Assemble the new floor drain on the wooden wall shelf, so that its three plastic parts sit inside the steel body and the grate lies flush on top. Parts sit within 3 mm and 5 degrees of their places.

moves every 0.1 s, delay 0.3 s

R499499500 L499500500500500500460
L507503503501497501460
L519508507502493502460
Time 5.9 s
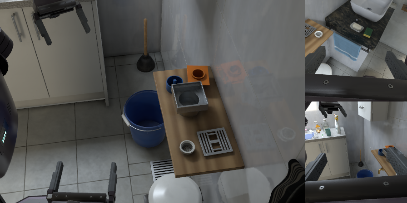C551 R463694359504507600600497496110e390723273 L440690460544550425418489444110e344702515

R499500500 L531514511502489503500
L540519514503486504460
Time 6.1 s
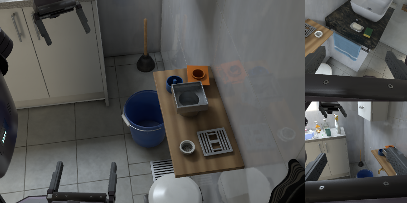C551 R463694359504507600600497496110e390723273 L440691460544550426418489444110e344702515

L545522516504484505460
L545523517504483505460e529487515
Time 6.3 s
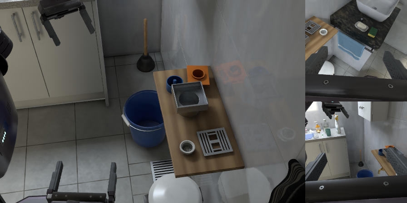C551 R463694359504507600600497496110e390723273 L446693462548552429422488439095e345699516

L545523517504483504465e533491515
L544523517505483504500
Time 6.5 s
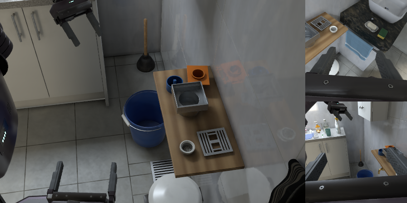C551 R463694359504507600600497496110e390723273 L456698465553556436430487430066e349696519

L543524517505483505500
L543525517504483505500
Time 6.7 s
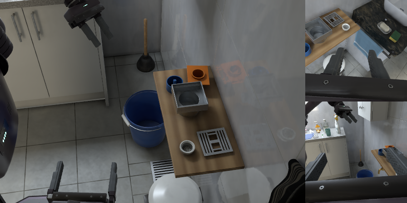C551 R463694359504507600600497496110e390723273 L466703469558560445439486422037e356693522

L542526517504483504500
L541527516505483504500
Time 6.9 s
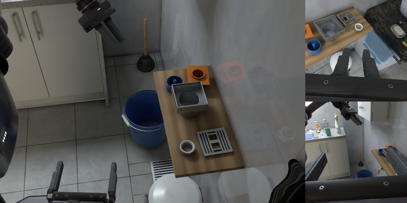C551 R463694359504507600600497496110e390723273 L476708472562564454450487414024e364690525

L540528516505483505500
L539530516504483505500
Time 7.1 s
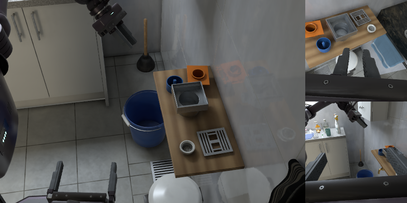C551 R463694359504507600600497496110e390723273 L486714476565567464462488408024e372688527

L537532515504483504500
L534535515505484505500
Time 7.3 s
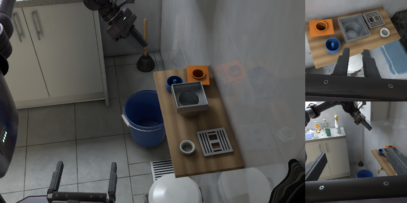C551 R463694359504507600600497496110e390723273 L496720479566571475474490404024e381687528

L528537513505484505500
L522538510504485504500
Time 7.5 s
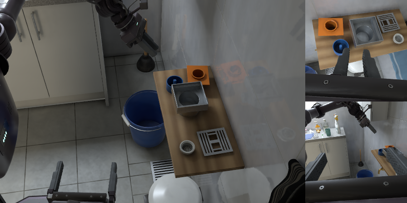C551 R463694359504507600600497496110e390723273 L505727483566574485487492401024e392687527

L514532507503488503500e526505492
L505523505503491502500e517502495
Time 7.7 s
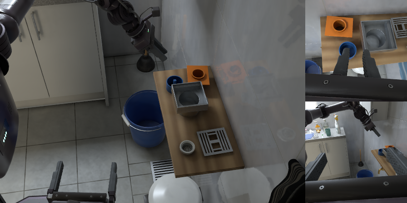C551 R463694359504507600600497496110e390723273 L512736486563577495499495400024e401689526

L500513502502495501500e510501497
hold
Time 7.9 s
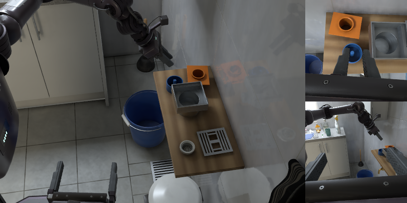C551 R463694359504507600600498496110e390723274 L517744488561579504509498400024e409690524

hold
L499499500
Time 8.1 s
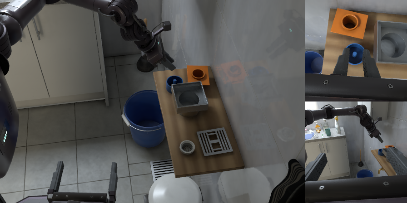C551 R463694359504507600600497496110e389723274 L517749489559580509515500401024e412691522

hold
hold
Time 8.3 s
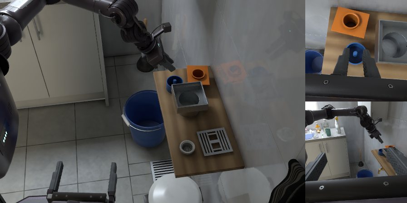C551 R463694359504507600600497496110e389723274 L517749489559580509516500401024e413691522

hold
L498499500
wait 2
L500499500
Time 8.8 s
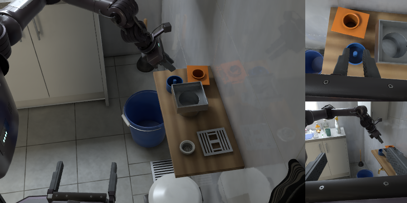C551 R463694359504507600600497496110e389723274 L518749489559580509516500401024e413691522

L507503501
L513507501
L511515501
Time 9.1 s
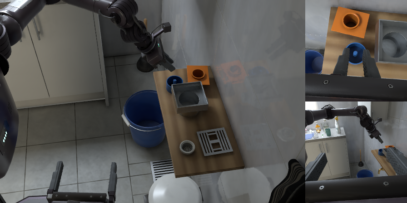C551 R463694359504507600600497496110e389723274 L517749489559580509516500401024e413691522

L506522500
L502525501
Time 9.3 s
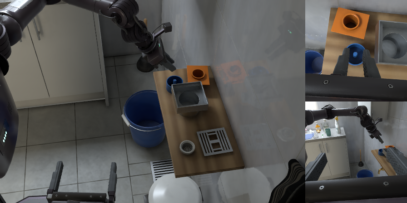C551 R463694359504507600600497496110e389723274 L519750489559580509516500401024e414691522

L499525500
L499522499
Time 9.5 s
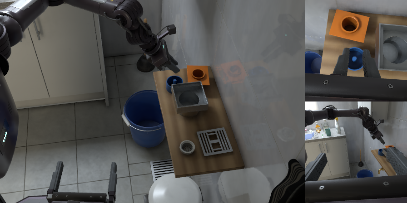C551 R463694359504507600600497496110e389723274 L522753489559580509516500401024e416692521

L499518500
L499515500500499499500
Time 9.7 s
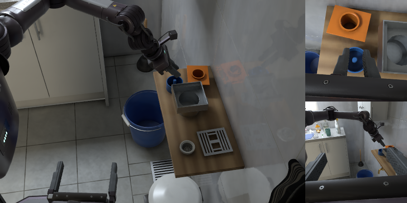C551 R463694359504507600600497496110e389723274 L523759489559580510516500401024e417694520

L499512500
L499507500
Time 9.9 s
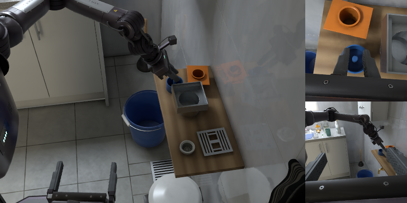C551 R463694359504507600600497496110e389723274 L523764489559580509516500401024e417695520

hold
L498499500
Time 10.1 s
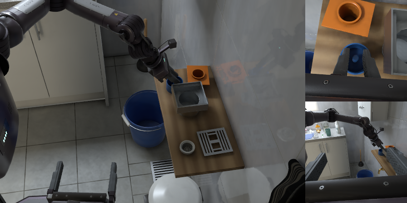C551 R463694359504507600600497496110e389723274 L523768489559580510516500401024e417697520

L498499500500500500476
hold
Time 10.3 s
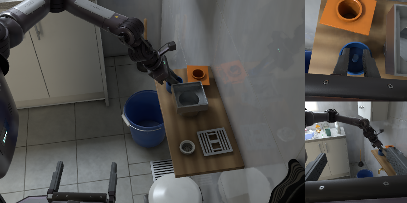C551 R463694359504507600600497496110e389723274 L523770489560580510517500401024e417697520

hold
hold
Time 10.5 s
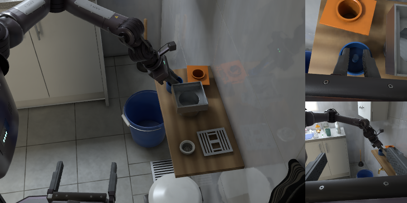C551 R463694359504507600600497496110e389723274 L523770489560580510516500401024e417697520

hold
hold
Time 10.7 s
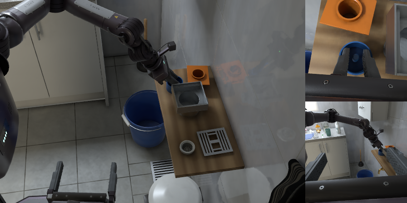C551 R463694359504507600600497496110e389723274 L523770489560580510517500401024e417697520

hold
hold
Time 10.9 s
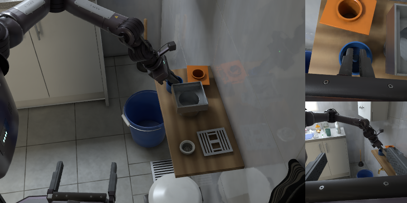C551 R463694359504507600600497496110e389723274 L523770489560580510517500401011e417697520

L499487500
L499474500
L499467500
L499466499
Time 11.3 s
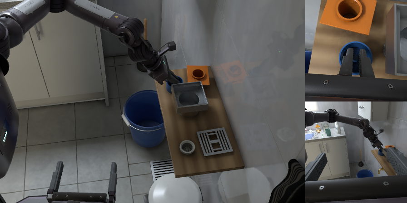C551 R463694359504507600600497496110e389723274 L523770489560580510516500401011e417697520

L502463494
L505464487e514488494
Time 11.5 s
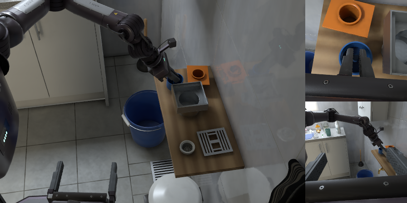C551 R463694359504507600600497496110e389723274 L523764489560580510516500401011e416696520

L512470474e526488487
L517479463500499500500
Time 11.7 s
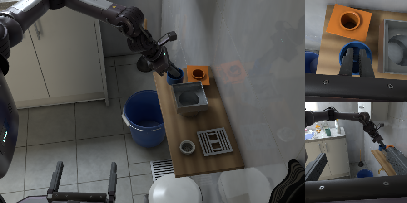C551 R463694359504507600600497496110e389723274 L523757489560580510516500401011e416694520

L518489459
L517497461500499500500
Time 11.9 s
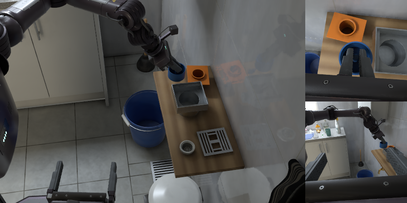C551 R463694359504507600600497496110e389723274 L524749487560580510516500401011e419691519

L512505473
L505508486
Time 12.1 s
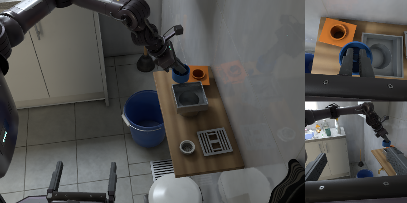C551 R463694359504507600600498496110e390723274 L528744479560580510517500401011e426690515

L501506495
hold
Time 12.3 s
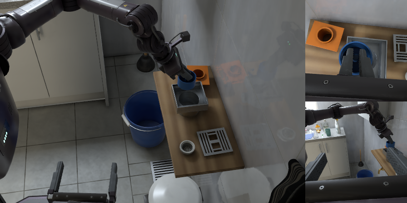C551 R463694359504507600600498496110e390723273 L532743470559580511518500402011e433689510

hold
hold
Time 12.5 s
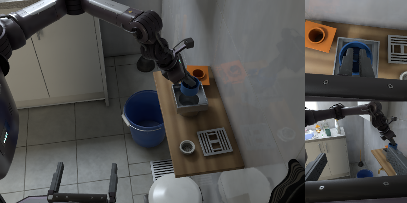C551 R463694358504507600600498496110e389724274 L534745466559580511518500402011e436690507

L499508499
L500517498
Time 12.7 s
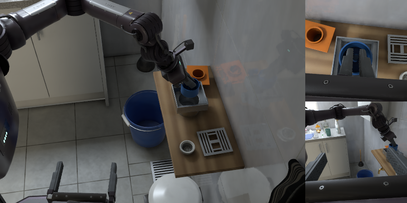C551 R463694359504507600600497496110e389724274 L534746466559580511518500402011e436690507

L499522499
L499523500
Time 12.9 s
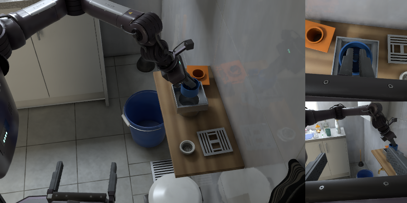C551 R463694359504507600600497496110e389724274 L534746466559580511518500402011e436690507

L499523500
L498522500
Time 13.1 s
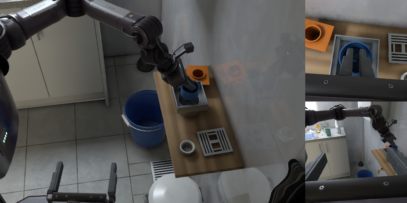C551 R463694359504507600600497496110e389723274 L534750465559580511518500402011e436692507

L498518501
L499514501
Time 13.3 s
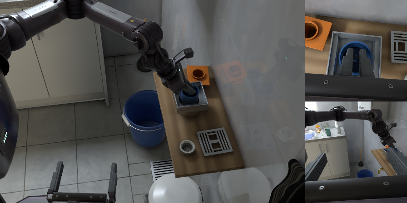C551 R463694359504507600600497496110e389723274 L534755465559580511518500402011e436694507

L499511500
L499510500
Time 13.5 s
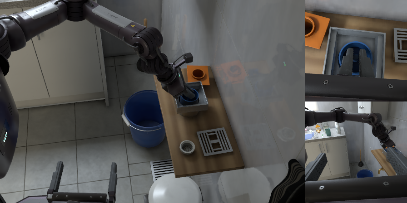C551 R463694359504507600600497496110e389723274 L534761465559580511518500402011e436696507

L499509500
L498508500
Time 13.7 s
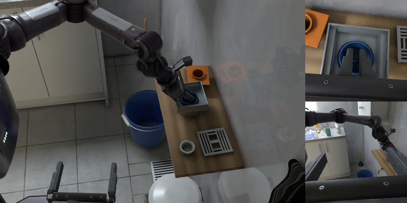C551 R463694359504507600600497496110e389723274 L534764465559580511518500402011e436697507

L498504501
L499501501
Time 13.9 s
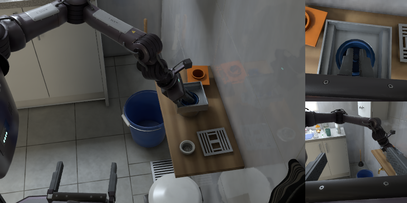C551 R463694359504507600600497496110e389723274 L534766465559580511518500402011e436698507

hold
hold
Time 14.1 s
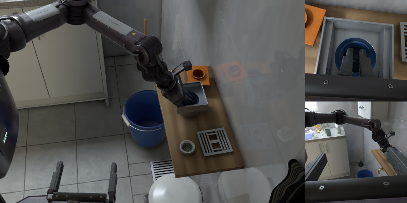C551 R463694359504507600600497496110e389723274 L534768465559580511518500402011e436699506

L499499500500500500510
L499499500500500500509
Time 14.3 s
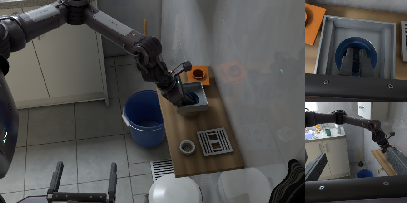C551 R463694359504507600600497496110e389723274 L534769465559580511518500402011e436699506

hold
hold
hold
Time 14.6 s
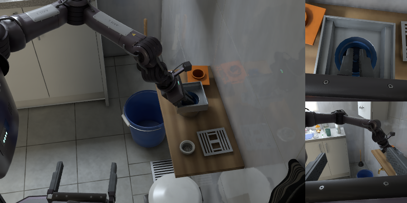C551 R463694359504507600600497496110e389723274 L534769465559580511518500402011e436699506

hold
L499498501
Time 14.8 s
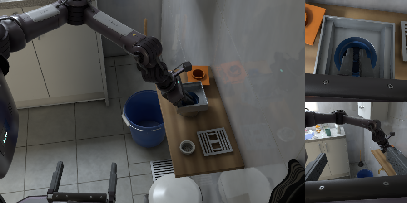C551 R463694359504507600600497496110e389723274 L534769465559580511518500402013e436699506

L499487501
L499475501
L499468504500497500500
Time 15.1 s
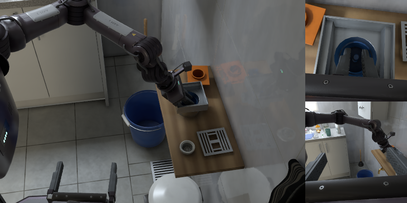C551 R463694359504507600600497496110e389723274 L534769465559580511518500402020e436699506

L501467510500493500540e506484495
L506474525500488500540e506488495
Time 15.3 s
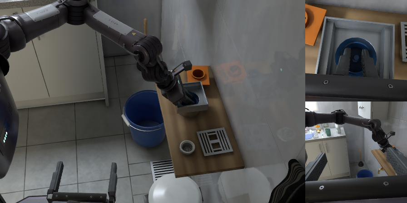C551 R463694359504507600600497496110e389723274 L534767465559580511518500402020e436698506

L512482541500483500540e506493496
Re501498499 L513494549500482500540e506497494
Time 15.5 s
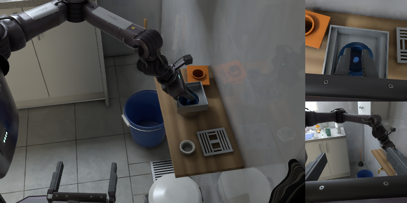C551 R463694359504507600600497496110e389724274 L534760466559580512520500402020e436696507

L513503549500482499540
L511511544500483499536
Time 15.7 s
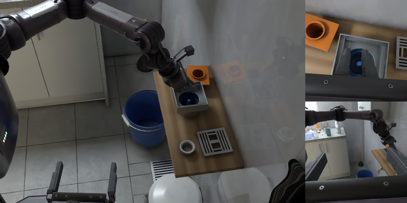C551 R463694359504507600600497496110e389723274 L536753471558580517528500404020e437693506

L509515537501485500500
L504517524501489500500
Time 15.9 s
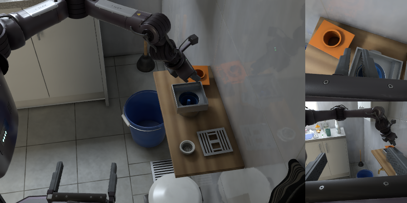C551 R463694359504507600600497496110e389723274 L539752481555580525541500409026e438692505

L501515511500493499500
L499509504500496499500
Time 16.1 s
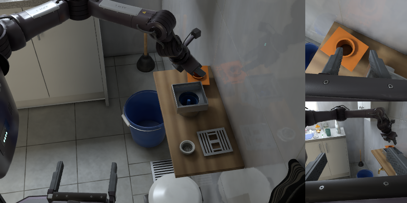C551 R463694359504507600600497496110e389723274 L542754491552580532553499415055e439693504

hold
hold
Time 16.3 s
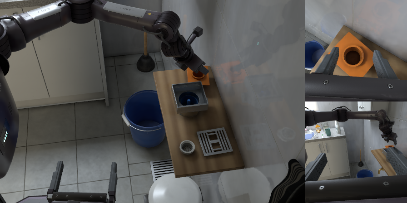C551 R463694359504507600600497496110e389723274 L543758497548580537561500420062e441694502

L500507502
L501514503
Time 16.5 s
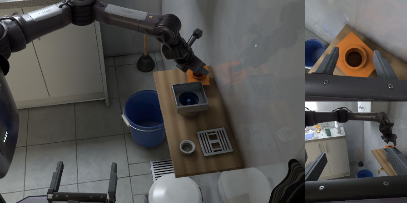C551 R463694359504507600600497496110e389723274 L544761498547579538563500423062e442695501

L501515502
L500511500
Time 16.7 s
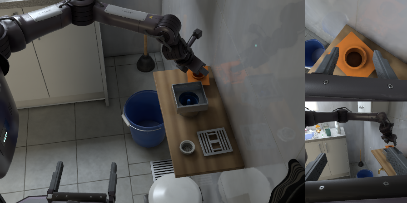C551 R463694359504507600600497496110e389723274 L544761498547579538563500423062e442695501

L498506500
hold
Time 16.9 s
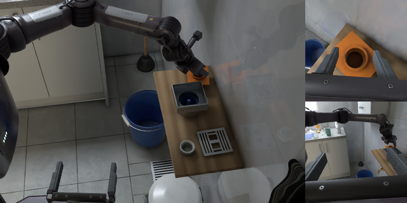C551 R463694359504507600600497496110e389723274 L544764499547579538563500423062e442697500

L499499500
L499499500500500500477
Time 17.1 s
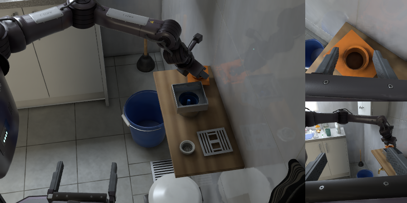C551 R463694359504507600600497496110e389723274 L544767499547579538563500423062e442698500

hold
hold
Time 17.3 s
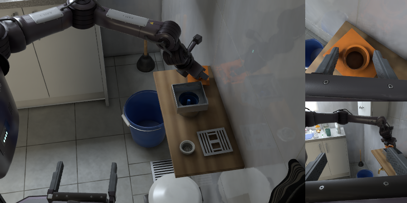C551 R463694359504507600600497496110e389723274 L544767499547579538563500423062e442698500

hold
hold
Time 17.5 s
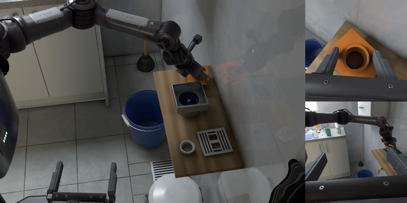C551 R463694359504507600600497496110e389723274 L544767499547579538563500423062e442698500

hold
hold
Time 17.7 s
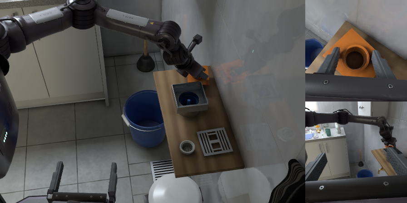C551 R463694359504507600600497496110e389723274 L544767499547579538563500423051e442698500

hold
L499488500
L499478500500501500500
L499477499500505501500
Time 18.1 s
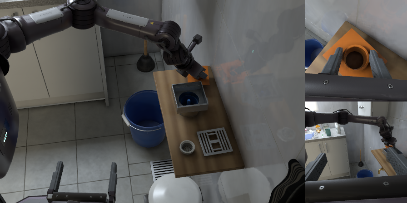C551 R463694359504507600600497496110e389723274 L544767499547579538563500423049e442698500

L498480498500510501500
L498481496500515501500
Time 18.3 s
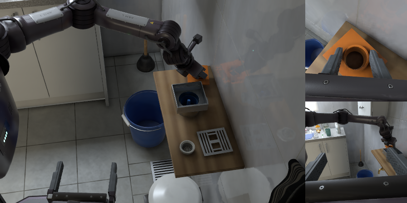C551 R463694359504507600600497496110e389723274 L544766499547579538563500423049e442697500

L498480494500517501500
L498479492500518501500
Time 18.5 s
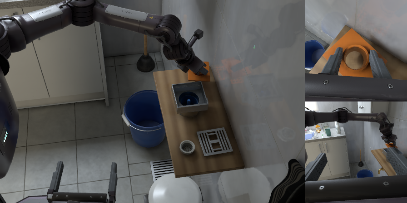C551 R463694359504507600600497496110e389723274 L545760499548579537561500420049e441695501

L497480489500518501500
L495481486500518501500
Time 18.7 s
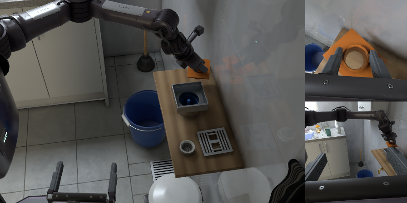C551 R463694359504507600600497496110e389723274 L544756498551580532551501414049e439693504

L494483485500518501500
L493485483500518502500
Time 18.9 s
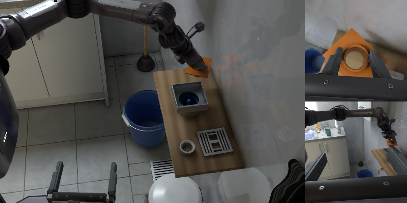C551 R463694359504507600600497496110e389723274 L544752496554580524539501408049e436692507

L492488481500518502500
L492490480500518501500
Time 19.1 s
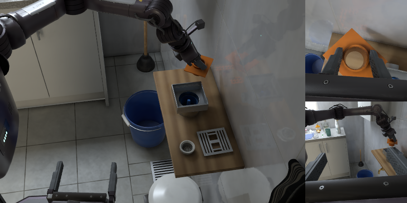C551 R463694359504507600600497496110e389723274 L543748493557581517526502403049e434690509

L491491480499517501500
L491493478499517502500e500494500
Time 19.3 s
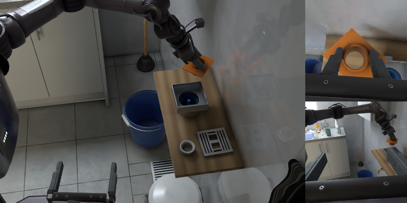C551 R463694359504507600600497496110e389723274 L542745489557581509512502401049e433689510

Re502499499 L490496478500518502500
L490499477500518501500e501499499
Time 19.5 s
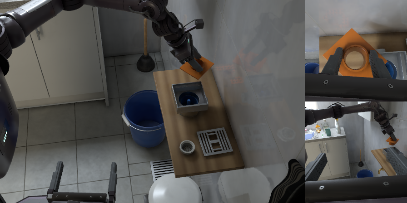C551 R463694359504507600600497496110e389723274 L540743485557582501498503400049e431688511

L490501478500518501500e501498499
L490501479500518501500
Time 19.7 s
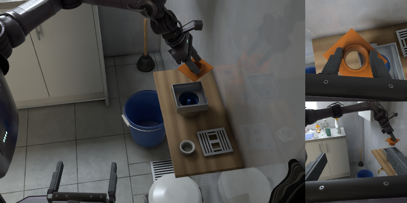C551 R463694359504507600600497496110e389722274 L539741480556583493485502401049e431687512

L489506479500518502500
L490510481500518501500
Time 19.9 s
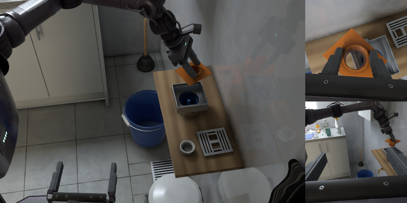C551 R463694359504507600600498496110e389724274 L536741475553583485471502404049e430687512

L492513485500516501500
L494512491500513501500
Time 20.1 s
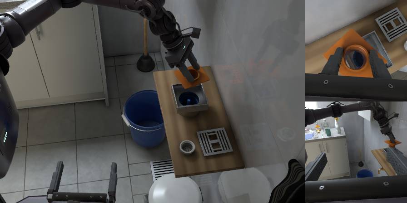C551 R463694359504507600600497496110e389723274 L535742470550584478458502409049e430687512

L496511495499510501500
L498513498
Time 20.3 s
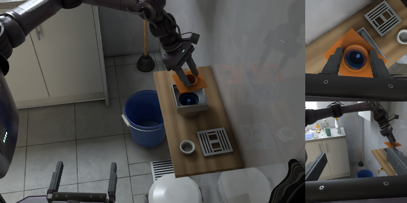C551 R463694359504507600600497496110e389723274 L533744466546584472446501416049e431687512

L499514500500501500500
L498508501
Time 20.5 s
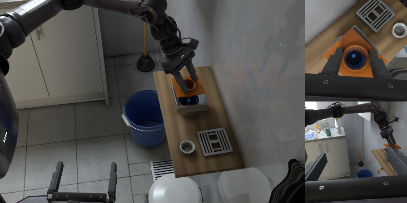C551 R463694359504507600600497496110e389723274 L531747463542585467437501422049e432688511

L498502501
hold
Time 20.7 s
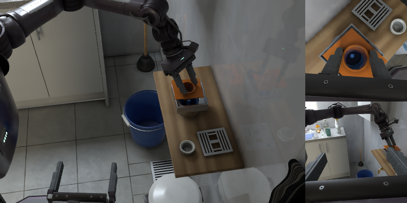C551 R463694359504507600600497496110e389723274 L531750463540585465434500425049e432689510

hold
L499499500
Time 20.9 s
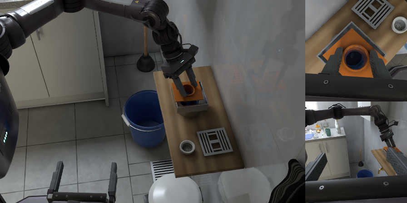C551 R463694359504507600600497496110e389724274 L531752463540585465433500425049e432690511

L501500500
L503501500
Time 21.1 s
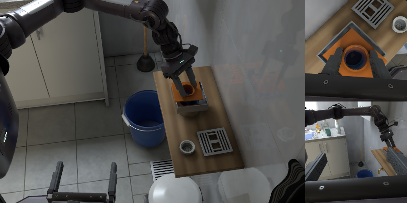C551 R463694359504507600600497496110e389724274 L531752463540585465434500425049e432690511

L503501500
L503501501
L502503501
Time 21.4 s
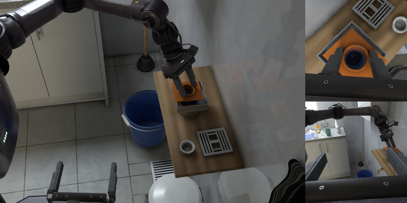C551 R463694359504507600600497496110e389724274 L532752463540585465434500425049e433690510

L500504501
L500503501
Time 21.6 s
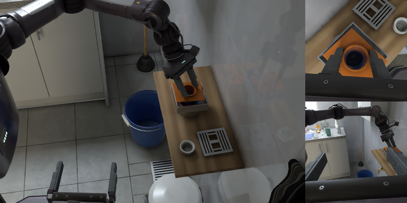C551 R463694359504507600600497496110e389724274 L533753463540585465434500425049e433690510

L501502501
L500503500
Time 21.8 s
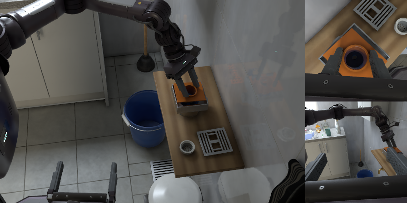C551 R463694359504507600600497496110e389723274 L533754463540585465434500425049e434690509

L499504499
L499503499
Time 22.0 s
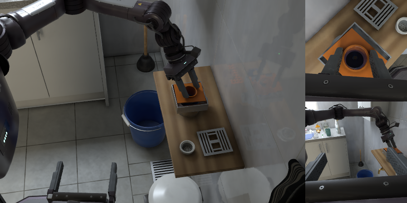C551 R463694359504507600600497496110e389724274 L534755463540585465434500425049e434691509

L499502498500500498500
L498503499498500496500
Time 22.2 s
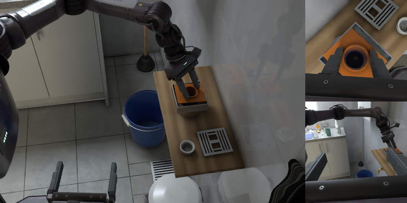C551 R463694359504507600600497496110e389724274 L534755463540585465434500425049e434691509

L498503500496500495500
L498503501496500496500
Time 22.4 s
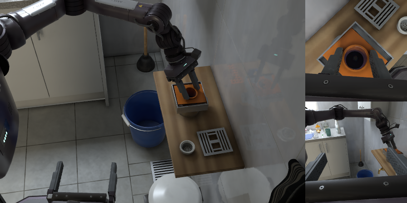C551 R463694359504507600600497496110e389724274 L534756463540585465434500425049e435691509

L498504501497500498500
L498504501498500499500
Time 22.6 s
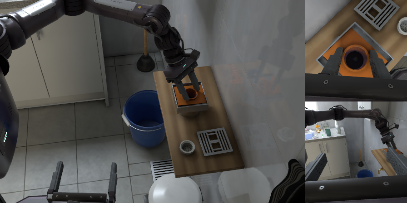C551 R463694359504507600600497496110e389724274 L534757463542583464434501425049e433692510

L499504500
L498504500
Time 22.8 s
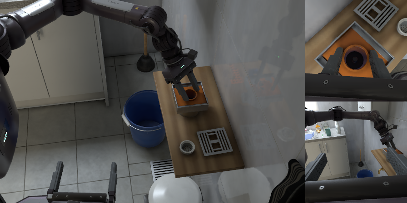C551 R463694359504507600600497496110e389724274 L534758463545581462434501425049e431694511

L498504500
L499504501
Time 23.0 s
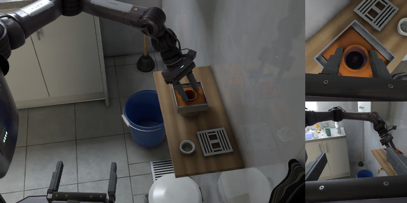C551 R463694359504507600600497496110e389723274 L534759463545580460434500425049e430694512

L499505500
L499504500
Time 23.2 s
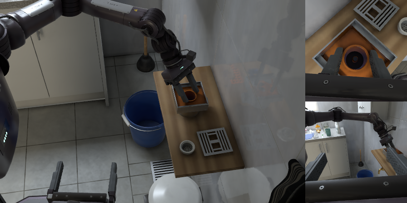C551 R463694359504507600600497496110e389723274 L534760463545580460434500425049e430695512

hold
hold
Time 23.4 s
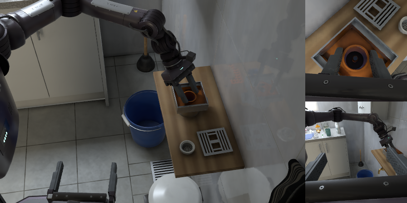C551 R463694359504507600600497496110e389723274 L534761463545580460434500425049e430695512

L498500500500500500510
L498500500500500500506
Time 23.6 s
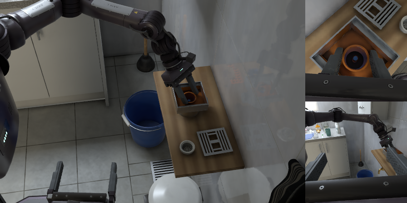C551 R463694359504507600600497496110e389723274 L534762463545580460434500425049e430696512

hold
hold
L499499500
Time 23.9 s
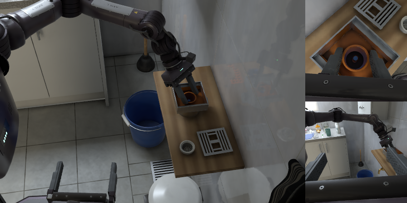C551 R463694359504507600600497496110e389723274 L534762463545580460434500425049e430696512

L499490499500499499500
L499479498500497499508
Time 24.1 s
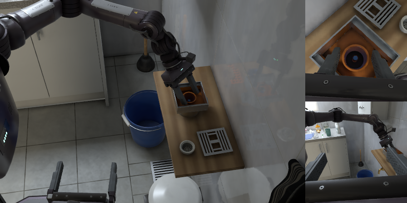C551 R463694359504507600600497496110e389723274 L533763463545580460434500425059e430696512

L498476487500492499500
L497478472499487499500
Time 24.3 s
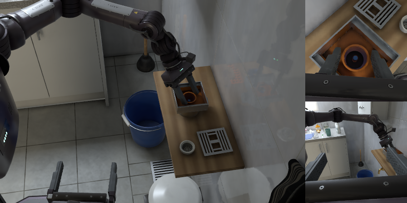C551 R463694359504507600600497496110e389723274 L533762463545580460434500425055e430696512

L496486462499485498500
L495493458500484498500
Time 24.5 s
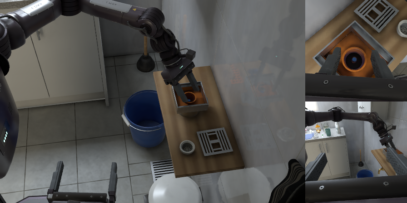C551 R463694359504507600600497496110e389723274 L534757462548579462437500422055e430695512

L495500456499483498500
L495504456499483498500e522505480
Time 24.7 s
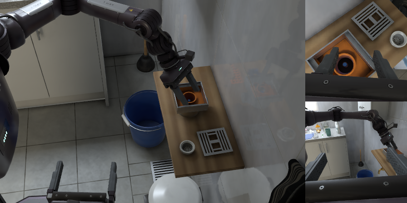C551 R463694359504507600600497496110e389724274 L533753455552578466446500416063e430694512

L494510458499484498500e525505473
L495514461499484498500
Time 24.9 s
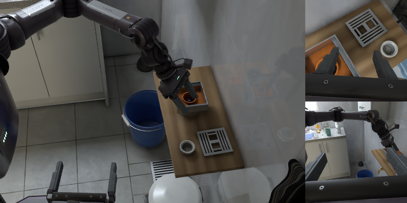C551 R463694359504507600600497496110e389723274 L532752445557578473457501410063e432695510

L495521467500484499500
L495524475500486499500
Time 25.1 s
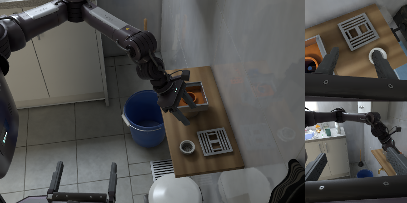C551 R463694359504507600600497496110e389723274 L531754435561577480469501405063e437696506

L497522485499489498500
L498518495499492499500
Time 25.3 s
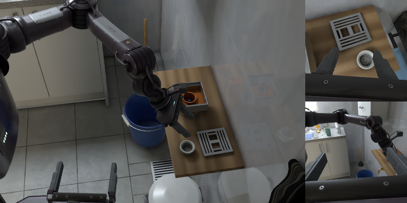C551 R463694359504507600600497496110e390723274 L530758427564576488481500402063e442698500

L498510500
hold
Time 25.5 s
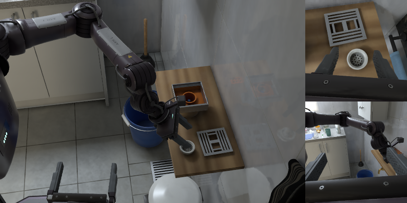C551 R463694358504507600600497496110e390723274 L529764421566575494491500400063e446701493

L499499501500500499500
hold
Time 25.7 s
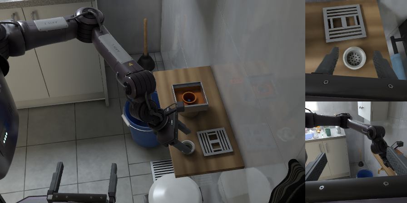C551 R463694358504507600600497496110e390724274 L529767421566575497496500400063e448704491

hold
hold
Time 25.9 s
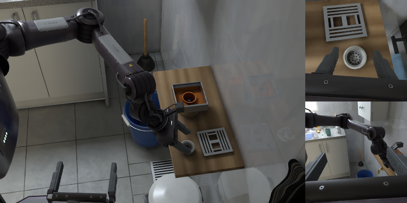C551 R463694359504507600600497496110e390724274 L529767421566575497496500400063e448704490

hold
hold
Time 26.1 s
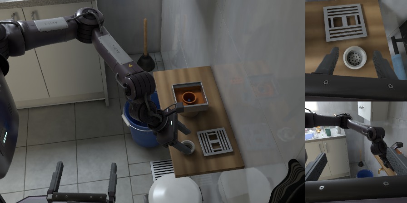C551 R463694358504507600600497496110e389724274 L529767421567574498496500400063e448704490

L499499502
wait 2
L501505501
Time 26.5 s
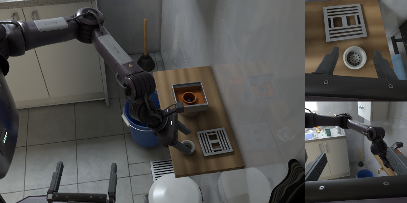C551 R463694359504507600600497496110e389724274 L529767421567574497496500400063e448704490

L503512501
L502515501
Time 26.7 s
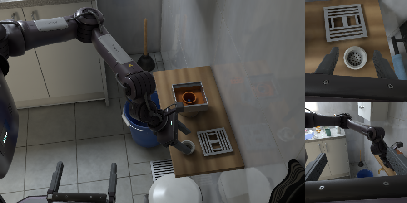C551 R463694359504507600600497496110e389724274 L529767421567574497496500400063e447704491

L500512500
L499506500500500500500
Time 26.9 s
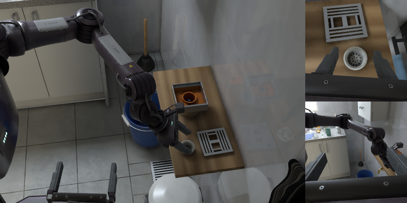C551 R463694359504507600600497496110e389724274 L530769421567574497496500400063e448704490

hold
hold
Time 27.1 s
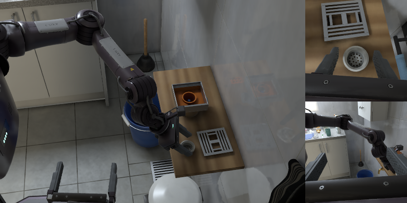C551 R463694359504507600600497496110e389724274 L531773421567575497496500400063e448706490

L499499502500500500477
hold
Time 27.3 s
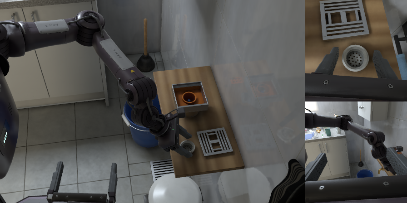C551 R463694359504507600600497496110e390724274 L531774421567575498496500400063e448706489

L499499501
hold
hold
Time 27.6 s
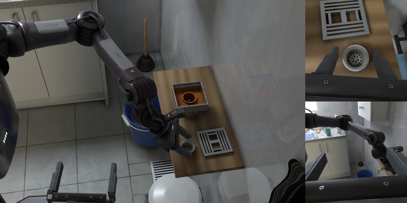C551 R463694359504507600600497496110e389724274 L531774421566575498496500400063e448706489

hold
hold
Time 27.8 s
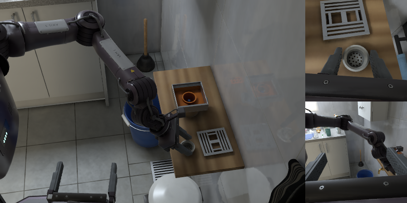C551 R463694359504507600600497496110e389724274 L531774421566575498496500400049e448706490

hold
L499487502
L499475505500499500500
L500465512500497500500
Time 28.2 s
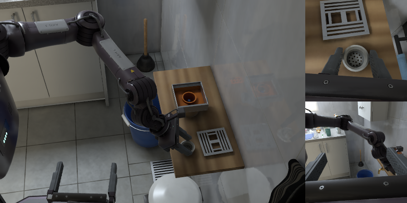C551 R463694359504507600600497496110e389724274 L531774421566575498496500400048e448706489

L500462521500497500500
L501464531500496500500
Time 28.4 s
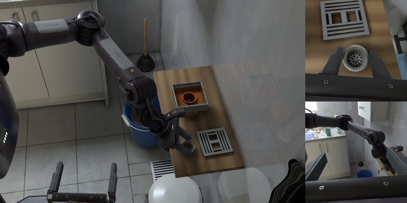C551 R463694359504507600600497496110e389724274 L531772421567575498496500400048e448706490

L501471538500496500500
L502478543500497500500
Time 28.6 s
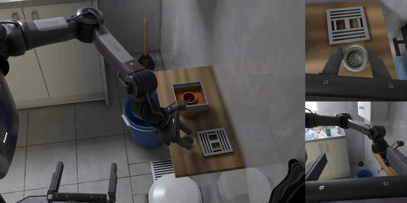C551 R463694358504507600600497496110e389724274 L531764423567575499498500400048e447703491

L503483545500497500500
L503490547500496500500
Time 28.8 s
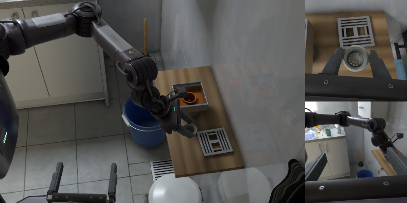C551 R463694358504507600600497496110e389724274 L531756430567575501501500400048e446700495

L502497547500496500500
L501505542500497500500e483498516
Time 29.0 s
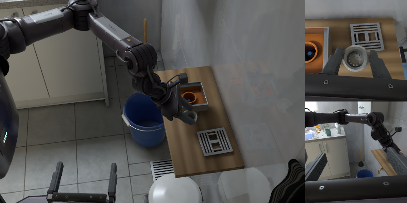C551 R463694359504507600600497496110e389724274 L532751439567575502503500400048e442698500

L501511535500497500500e487500511
L501514522
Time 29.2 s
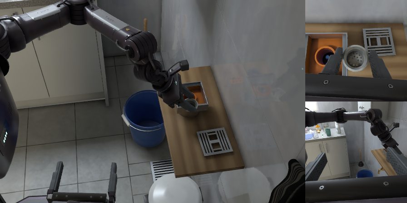C551 R463694359504507600600497496110e389724274 L533749449566575504506500400048e438696504

L500514509
L499507502
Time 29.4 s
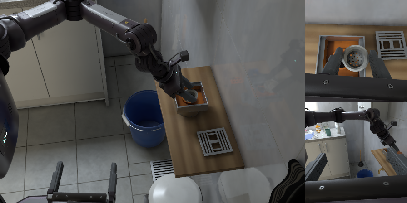C551 R463694359504507600600497496110e389723274 L533750459566575506509500400048e434696508

hold
hold
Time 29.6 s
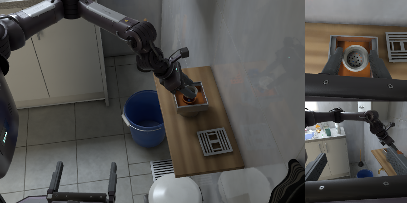C551 R463694359504507600600497496110e389724274 L534753464566575507510500401048e432697510

hold
hold
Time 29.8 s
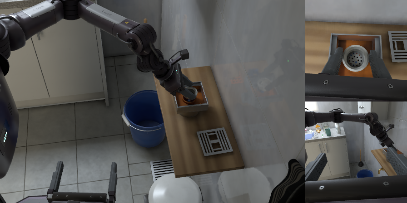C551 R463694359504507600600497496110e389723274 L534755465566575507510500401048e432697511

hold
L499500499
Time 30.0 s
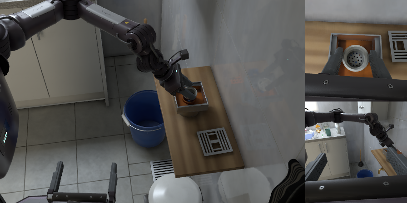C551 R463694359504507600600497496110e389723274 L534755465566575507510500401048e431697511

hold
hold
hold
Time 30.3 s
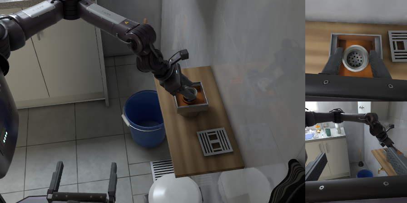C551 R463694359504507600600497496110e389723274 L534755465566575507510500401048e431697511

L499500500
L499502500
L499504500
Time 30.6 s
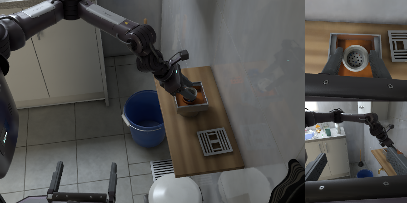C551 R463694359504507600600497496110e389723274 L534755465566575507510500401048e432697510

L499505501
L499504501
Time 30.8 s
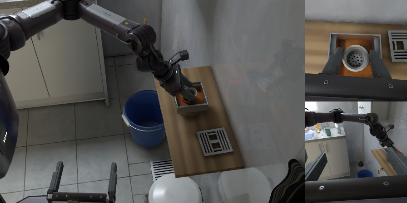C551 R463694359504507600600497496110e389723274 L534756464566575507510500401048e432698510

L499504501
L499504500
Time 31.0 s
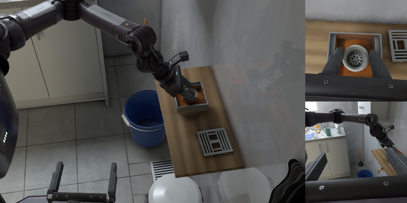C551 R463694359504507600600497496110e389723274 L534757464566575507510500401048e432698510

L498503500
L498503500
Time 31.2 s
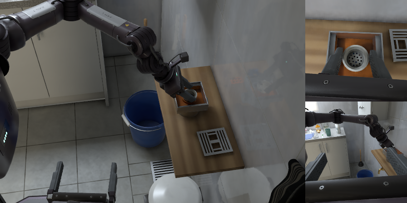C551 R463694359504507600600497496110e389723274 L534758465566575507510500401048e432698510

L499503500
L499502501
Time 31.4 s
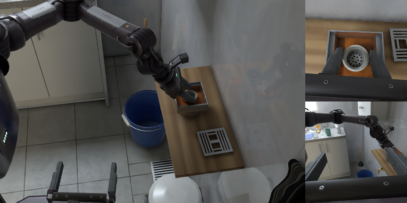C551 R463694359504507600600497496110e389723274 L534759465566575507510500401048e432699510

hold
hold
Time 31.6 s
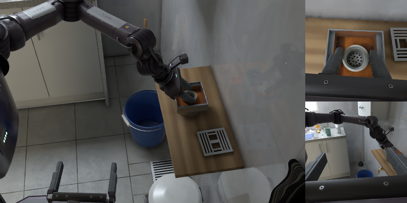C551 R463694359504507600600497496110e389723274 L534760464566575507510500401048e431699510

hold
L499500500500499500510
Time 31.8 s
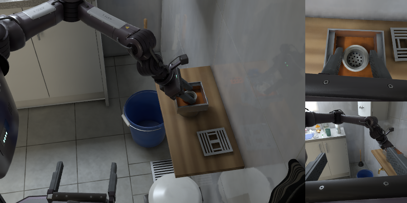C551 R463694359504507600600497496110e389723274 L534760465566575507510500401048e431699510

L499500500500499500507
hold
hold
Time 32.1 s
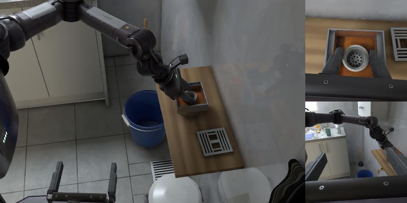C551 R463694359504507600600497496110e389723274 L534760465566575507510500401048e431699510

hold
hold
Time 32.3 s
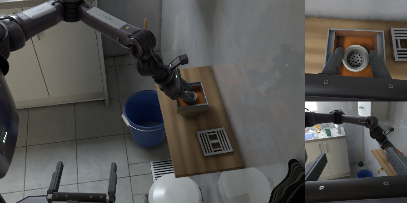C551 R463694359504507600600497496110e390723274 L534760465566575508511500401048e432699510

L499492499
L501479496500500499500
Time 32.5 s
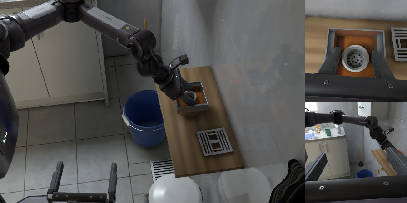C551 R463694359504507600600497496110e390723274 L534760465566575508511500401055e432699510

L507474486500499499467
L514478471500498500500
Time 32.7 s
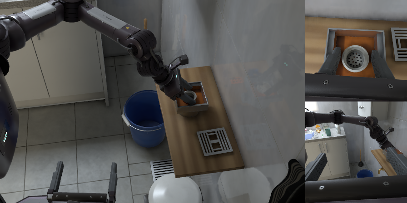C551 R463694359504507600600497496110e390723274 L534760465566575508511500401055e432699510

L520489460500498500500
L523501455500498499500
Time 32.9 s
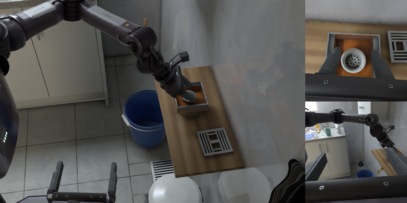C551 R463694359504507600600497496110e390723274 L535755463566574508511500401049e432698510

L522511456500498499500
L520519458500498499500
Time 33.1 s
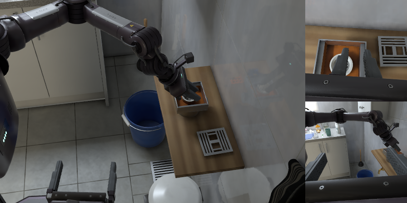C551 R463694359504507600600497496110e389723274 L539751455566574508513500401022e438697505

L517526464500498499500
L514531471500498499500
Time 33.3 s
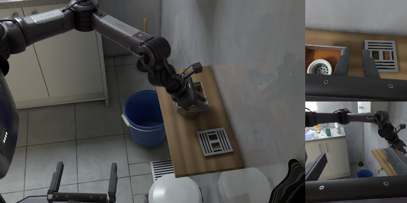C551 R463694359504507600600498496110e390723274 L544752445567574509514500401022e445698497

L509531481500498499500
L504524491
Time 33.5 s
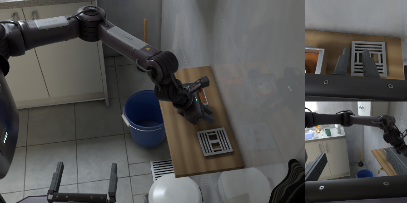C551 R463694358504507600600497496110e390724274 L549757436567574511516500401022e450700487

L500515499
L499506502
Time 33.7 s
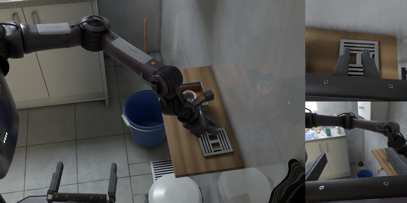C551 R463694358504507600600497496110e389724274 L552765430566574512517500402022e453702479

hold
hold
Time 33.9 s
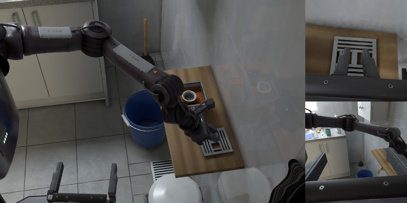C551 R463694358504507600600498496110e389724274 L553769428567574512518500402022e454705476

hold
L500506501500499500500
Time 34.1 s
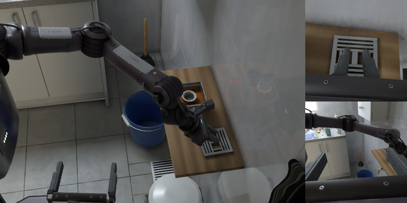C551 R463694359504507600600497496110e389724274 L553770428567573512518500402022e454705476

L502513502500498500500
L501514501
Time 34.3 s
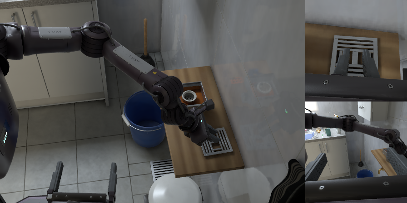C551 R463694359504507600600497496110e389724274 L553770428567573512518500402022e454705476

L499511501
L499506501
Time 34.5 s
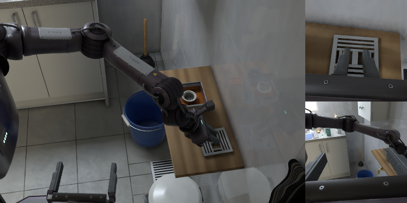C551 R463694358504507600600497496110e389724274 L553772428567573513519500402022e454706475

hold
hold
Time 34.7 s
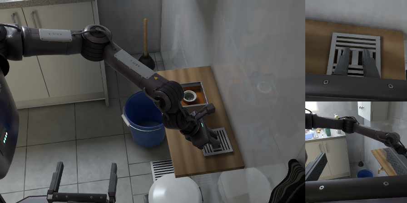C551 R463694358504507600600498496110e389724274 L554776428566573514520500402022e454707474

L498499501500500500478
hold
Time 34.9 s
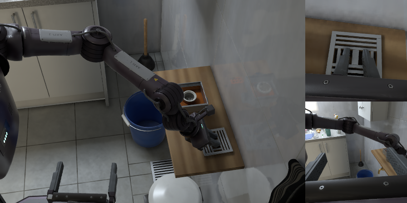C551 R463694359504507600600497496110e389724274 L554777428567573514520500402022e454708473

hold
hold
hold
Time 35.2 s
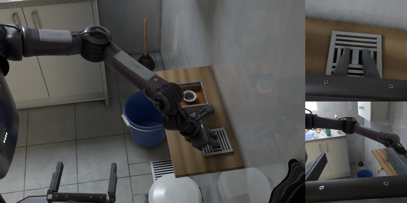C551 R463694359504507600600497496110e389724274 L554777428567573514520500402022e454708473

hold
hold
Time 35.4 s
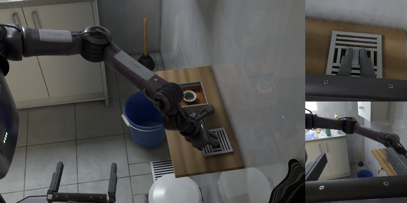C551 R463694359504507600600497496110e389724274 L554777428567573514520500402012e454708473

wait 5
L499488502
L498476502
L496465504499500500500e502483506
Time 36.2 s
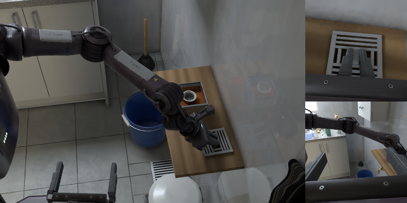C551 R463694359504507600600497496110e389724274 L554777428567573514520500402011e454708473

L493460507498501501500e500482510
L488460516
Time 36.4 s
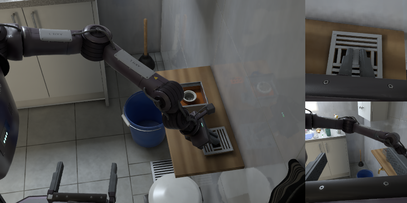C551 R463694359504507600600498496110e389724274 L554774429567573514520500402011e454707474

L483465525498501501500
L478472532498501502500
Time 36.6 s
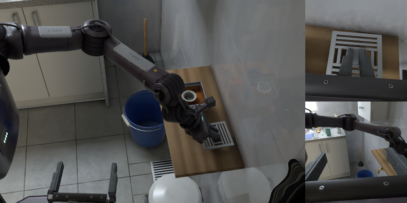C551 R463694358504507600600497496110e389724274 L553766430566574513519499402011e454704476

L475479536498501502500
L473487537498501501500
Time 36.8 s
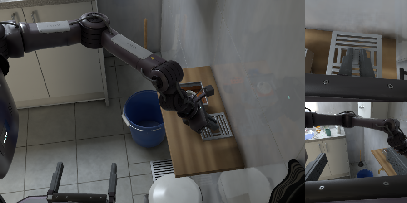C551 R463694358504507600600497496110e389723274 L550757433566574511518498402011e453700481

L472493538498501501500
L474499536498501501500
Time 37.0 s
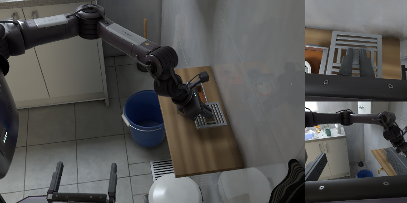C551 R463694359504507600600497496110e389723274 L545752441565575509518497402011e450698488

L478504532499501501500
L484508522499501501500
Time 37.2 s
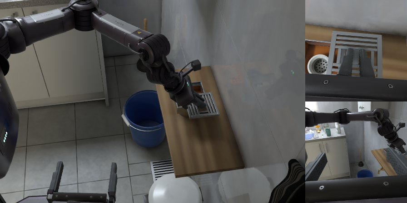C551 R463694359504507600600497496110e389723274 L540750449565576508517496402011e445697497

L491509512
L496505505
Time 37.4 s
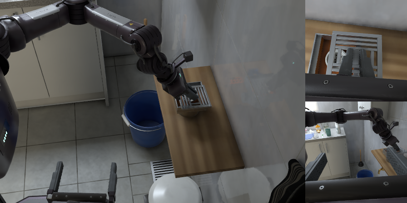C551 R463694359504507600600497496110e389723274 L534750457564577506516495401011e438697504

hold
L498499500
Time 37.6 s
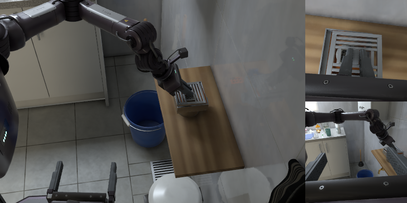C551 R463694359504507600600497496110e389723274 L531752461564577505515494401011e433698509

hold
hold
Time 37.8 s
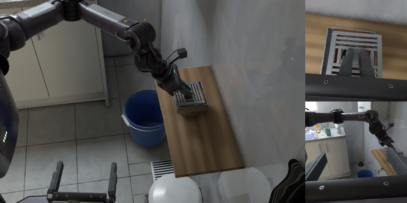C551 R463694359504507600600497496110e389723274 L531753462563577505515494401011e432698510

hold
L500499501
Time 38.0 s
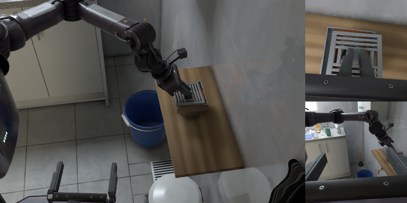C551 R463694359504507600600497496110e389723274 L531753461563577505515494401011e432698510

L501500503
L501500504
L502500505
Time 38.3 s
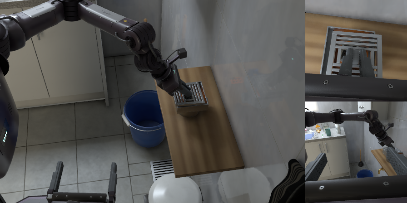C551 R463694359504507600600497496110e389723274 L531753462563577505515494401011e432698510

L502500505500500500500
L502501505
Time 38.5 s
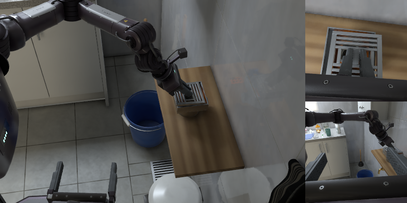C551 R463694359504507600600497496110e389723274 L532753462563577505515494401011e432698510

L501501504
L500502503
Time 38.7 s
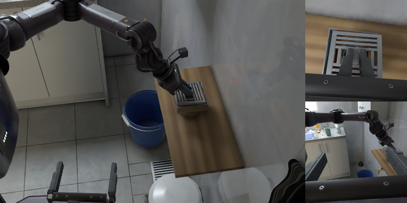C551 R463694359504507600600497496110e389723274 L532753463563577505515494401011e432699510

L500503502
L500502502
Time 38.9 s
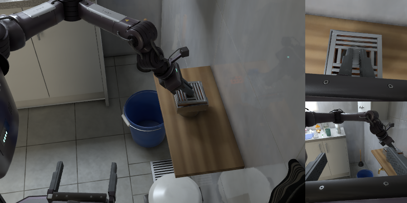C551 R463694359504507600600497496110e389723274 L533754464563577505515494401011e432699510

L500502501
L499503501502500499500
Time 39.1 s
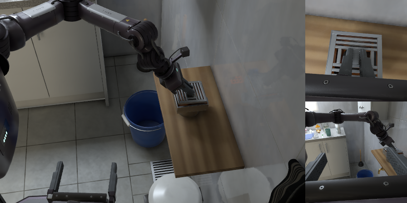C551 R463694359504507600600497496110e389723274 L533755465563577505515494401011e432699510

L498503501504500498500
L498502500503500497500
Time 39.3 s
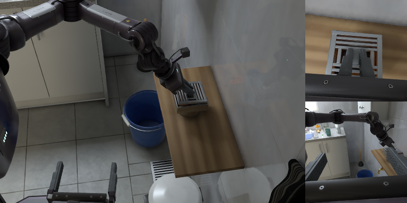C551 R463694359504507600600497496110e389723274 L534755465563577505515494401011e432699510

L499502500502500498500
L498502500503500498500
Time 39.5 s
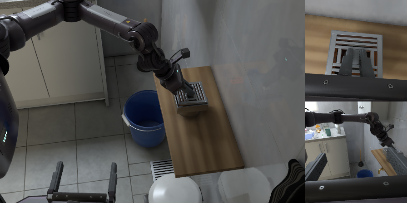C551 R463694359504507600600497496110e389723274 L534756465564577506515495401011e432699510

L498502500
L498500500501500499500
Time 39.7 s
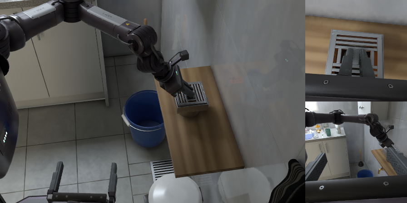C551 R463694359504507600600497496110e389723274 L534757465565575508515498401011e432700510

hold
hold
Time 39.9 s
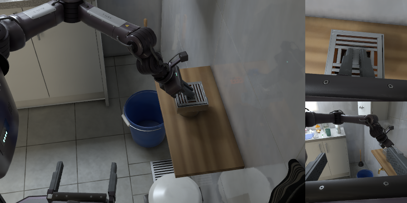C551 R463694359504507600600497496110e389723274 L534758465566574510515500401011e432700510

hold
hold
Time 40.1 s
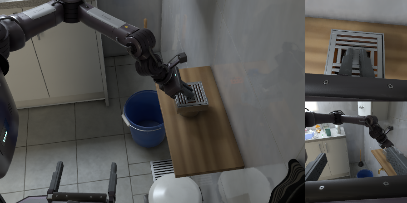C551 R463694359504507600600497496110e389723274 L534758465567574510515500401011e431700510

L499500500
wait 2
L500500500500500500510
L500500500500500500508
L499500500
hold
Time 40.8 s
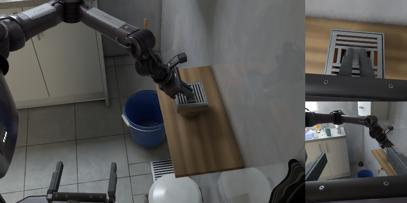C551 R463694359504507600600497496110e389723274 L534758465567574511515500401011e432700510

hold
L498491500
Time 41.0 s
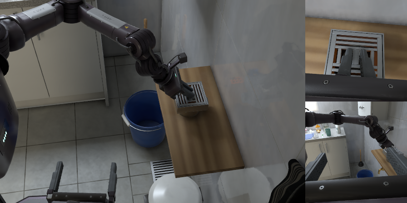C551 R463694359504507600600497496110e389723274 L534758465567574511515500401021e432700510

L498481501500500500540
L492473500500500500540
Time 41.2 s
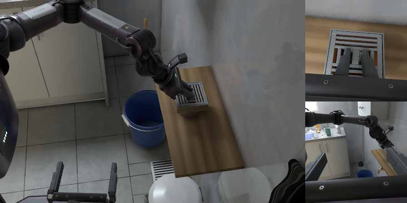C551 R463694359504507600600497496110e389723274 L534758465567574510515500401019e432700510

L483468499500500500540
L475466498500500500540
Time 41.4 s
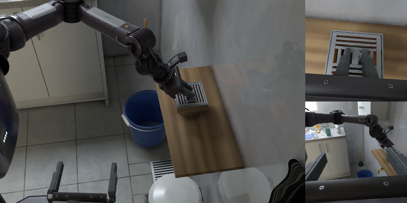C551 R463694359504507600600497496110e389723274 L534756465567574510515500401019e432700510

L469469498500500500540
L468473498500500500540e491487508
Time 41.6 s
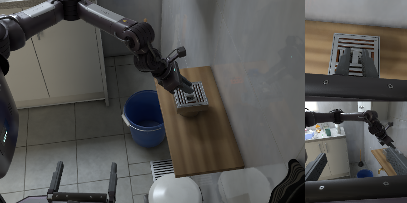C551 R463694359504507600600497496110e389723274 L531749464567574510515500401019e431698510

L472477499500499500527e494484507
L479483499e497484504
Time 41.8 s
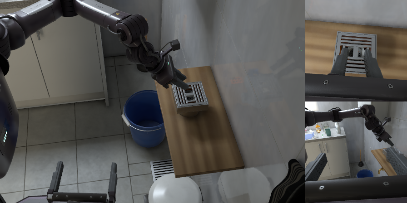C551 R463694359504507600600497496110e389723274 L525742464567574510515500401036e430696512

L486488499e498485502
L493492500
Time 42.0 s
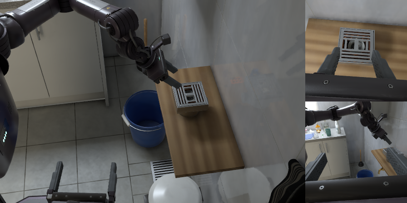C551 R463694359504507600600497496110e389723274 L519736463567573510515500401059e427693514

hold
L498500500
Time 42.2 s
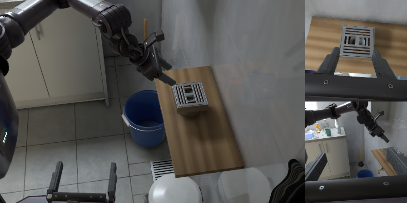C551 R463694359504507600600497496110e390724274 L515733463567573511515500401062e426690515

hold
hold
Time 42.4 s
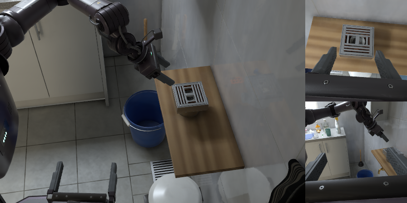C551 R463694359504507600600497496110e390723274 L514732463567573511516500401071e425687516

hold
hold
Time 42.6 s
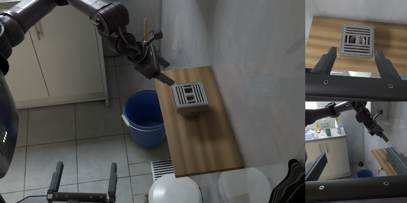C551 R463694359504507600600497496110e390723274 L514732463567574511516500401071e425687516

hold
hold
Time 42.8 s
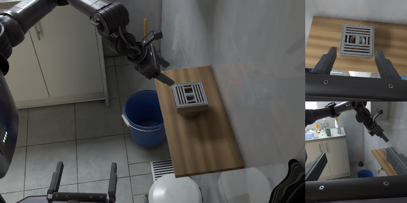C551 R463694359504507600600497496110e389723274 L514732463567574511516500401071e425687516

hold
hold
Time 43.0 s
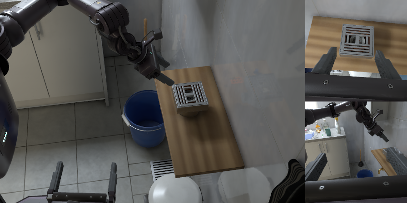C551 R463694359504507600600497496110e389723274 L514732463567574511516500401071e425687516

hold
hold
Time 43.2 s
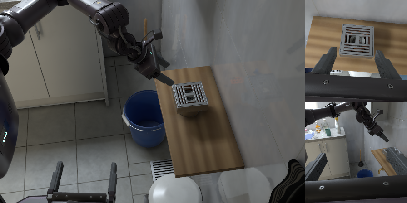C551 R463694359504507600600497496110e389723274 L514732463567574511516500401071e425687516

done
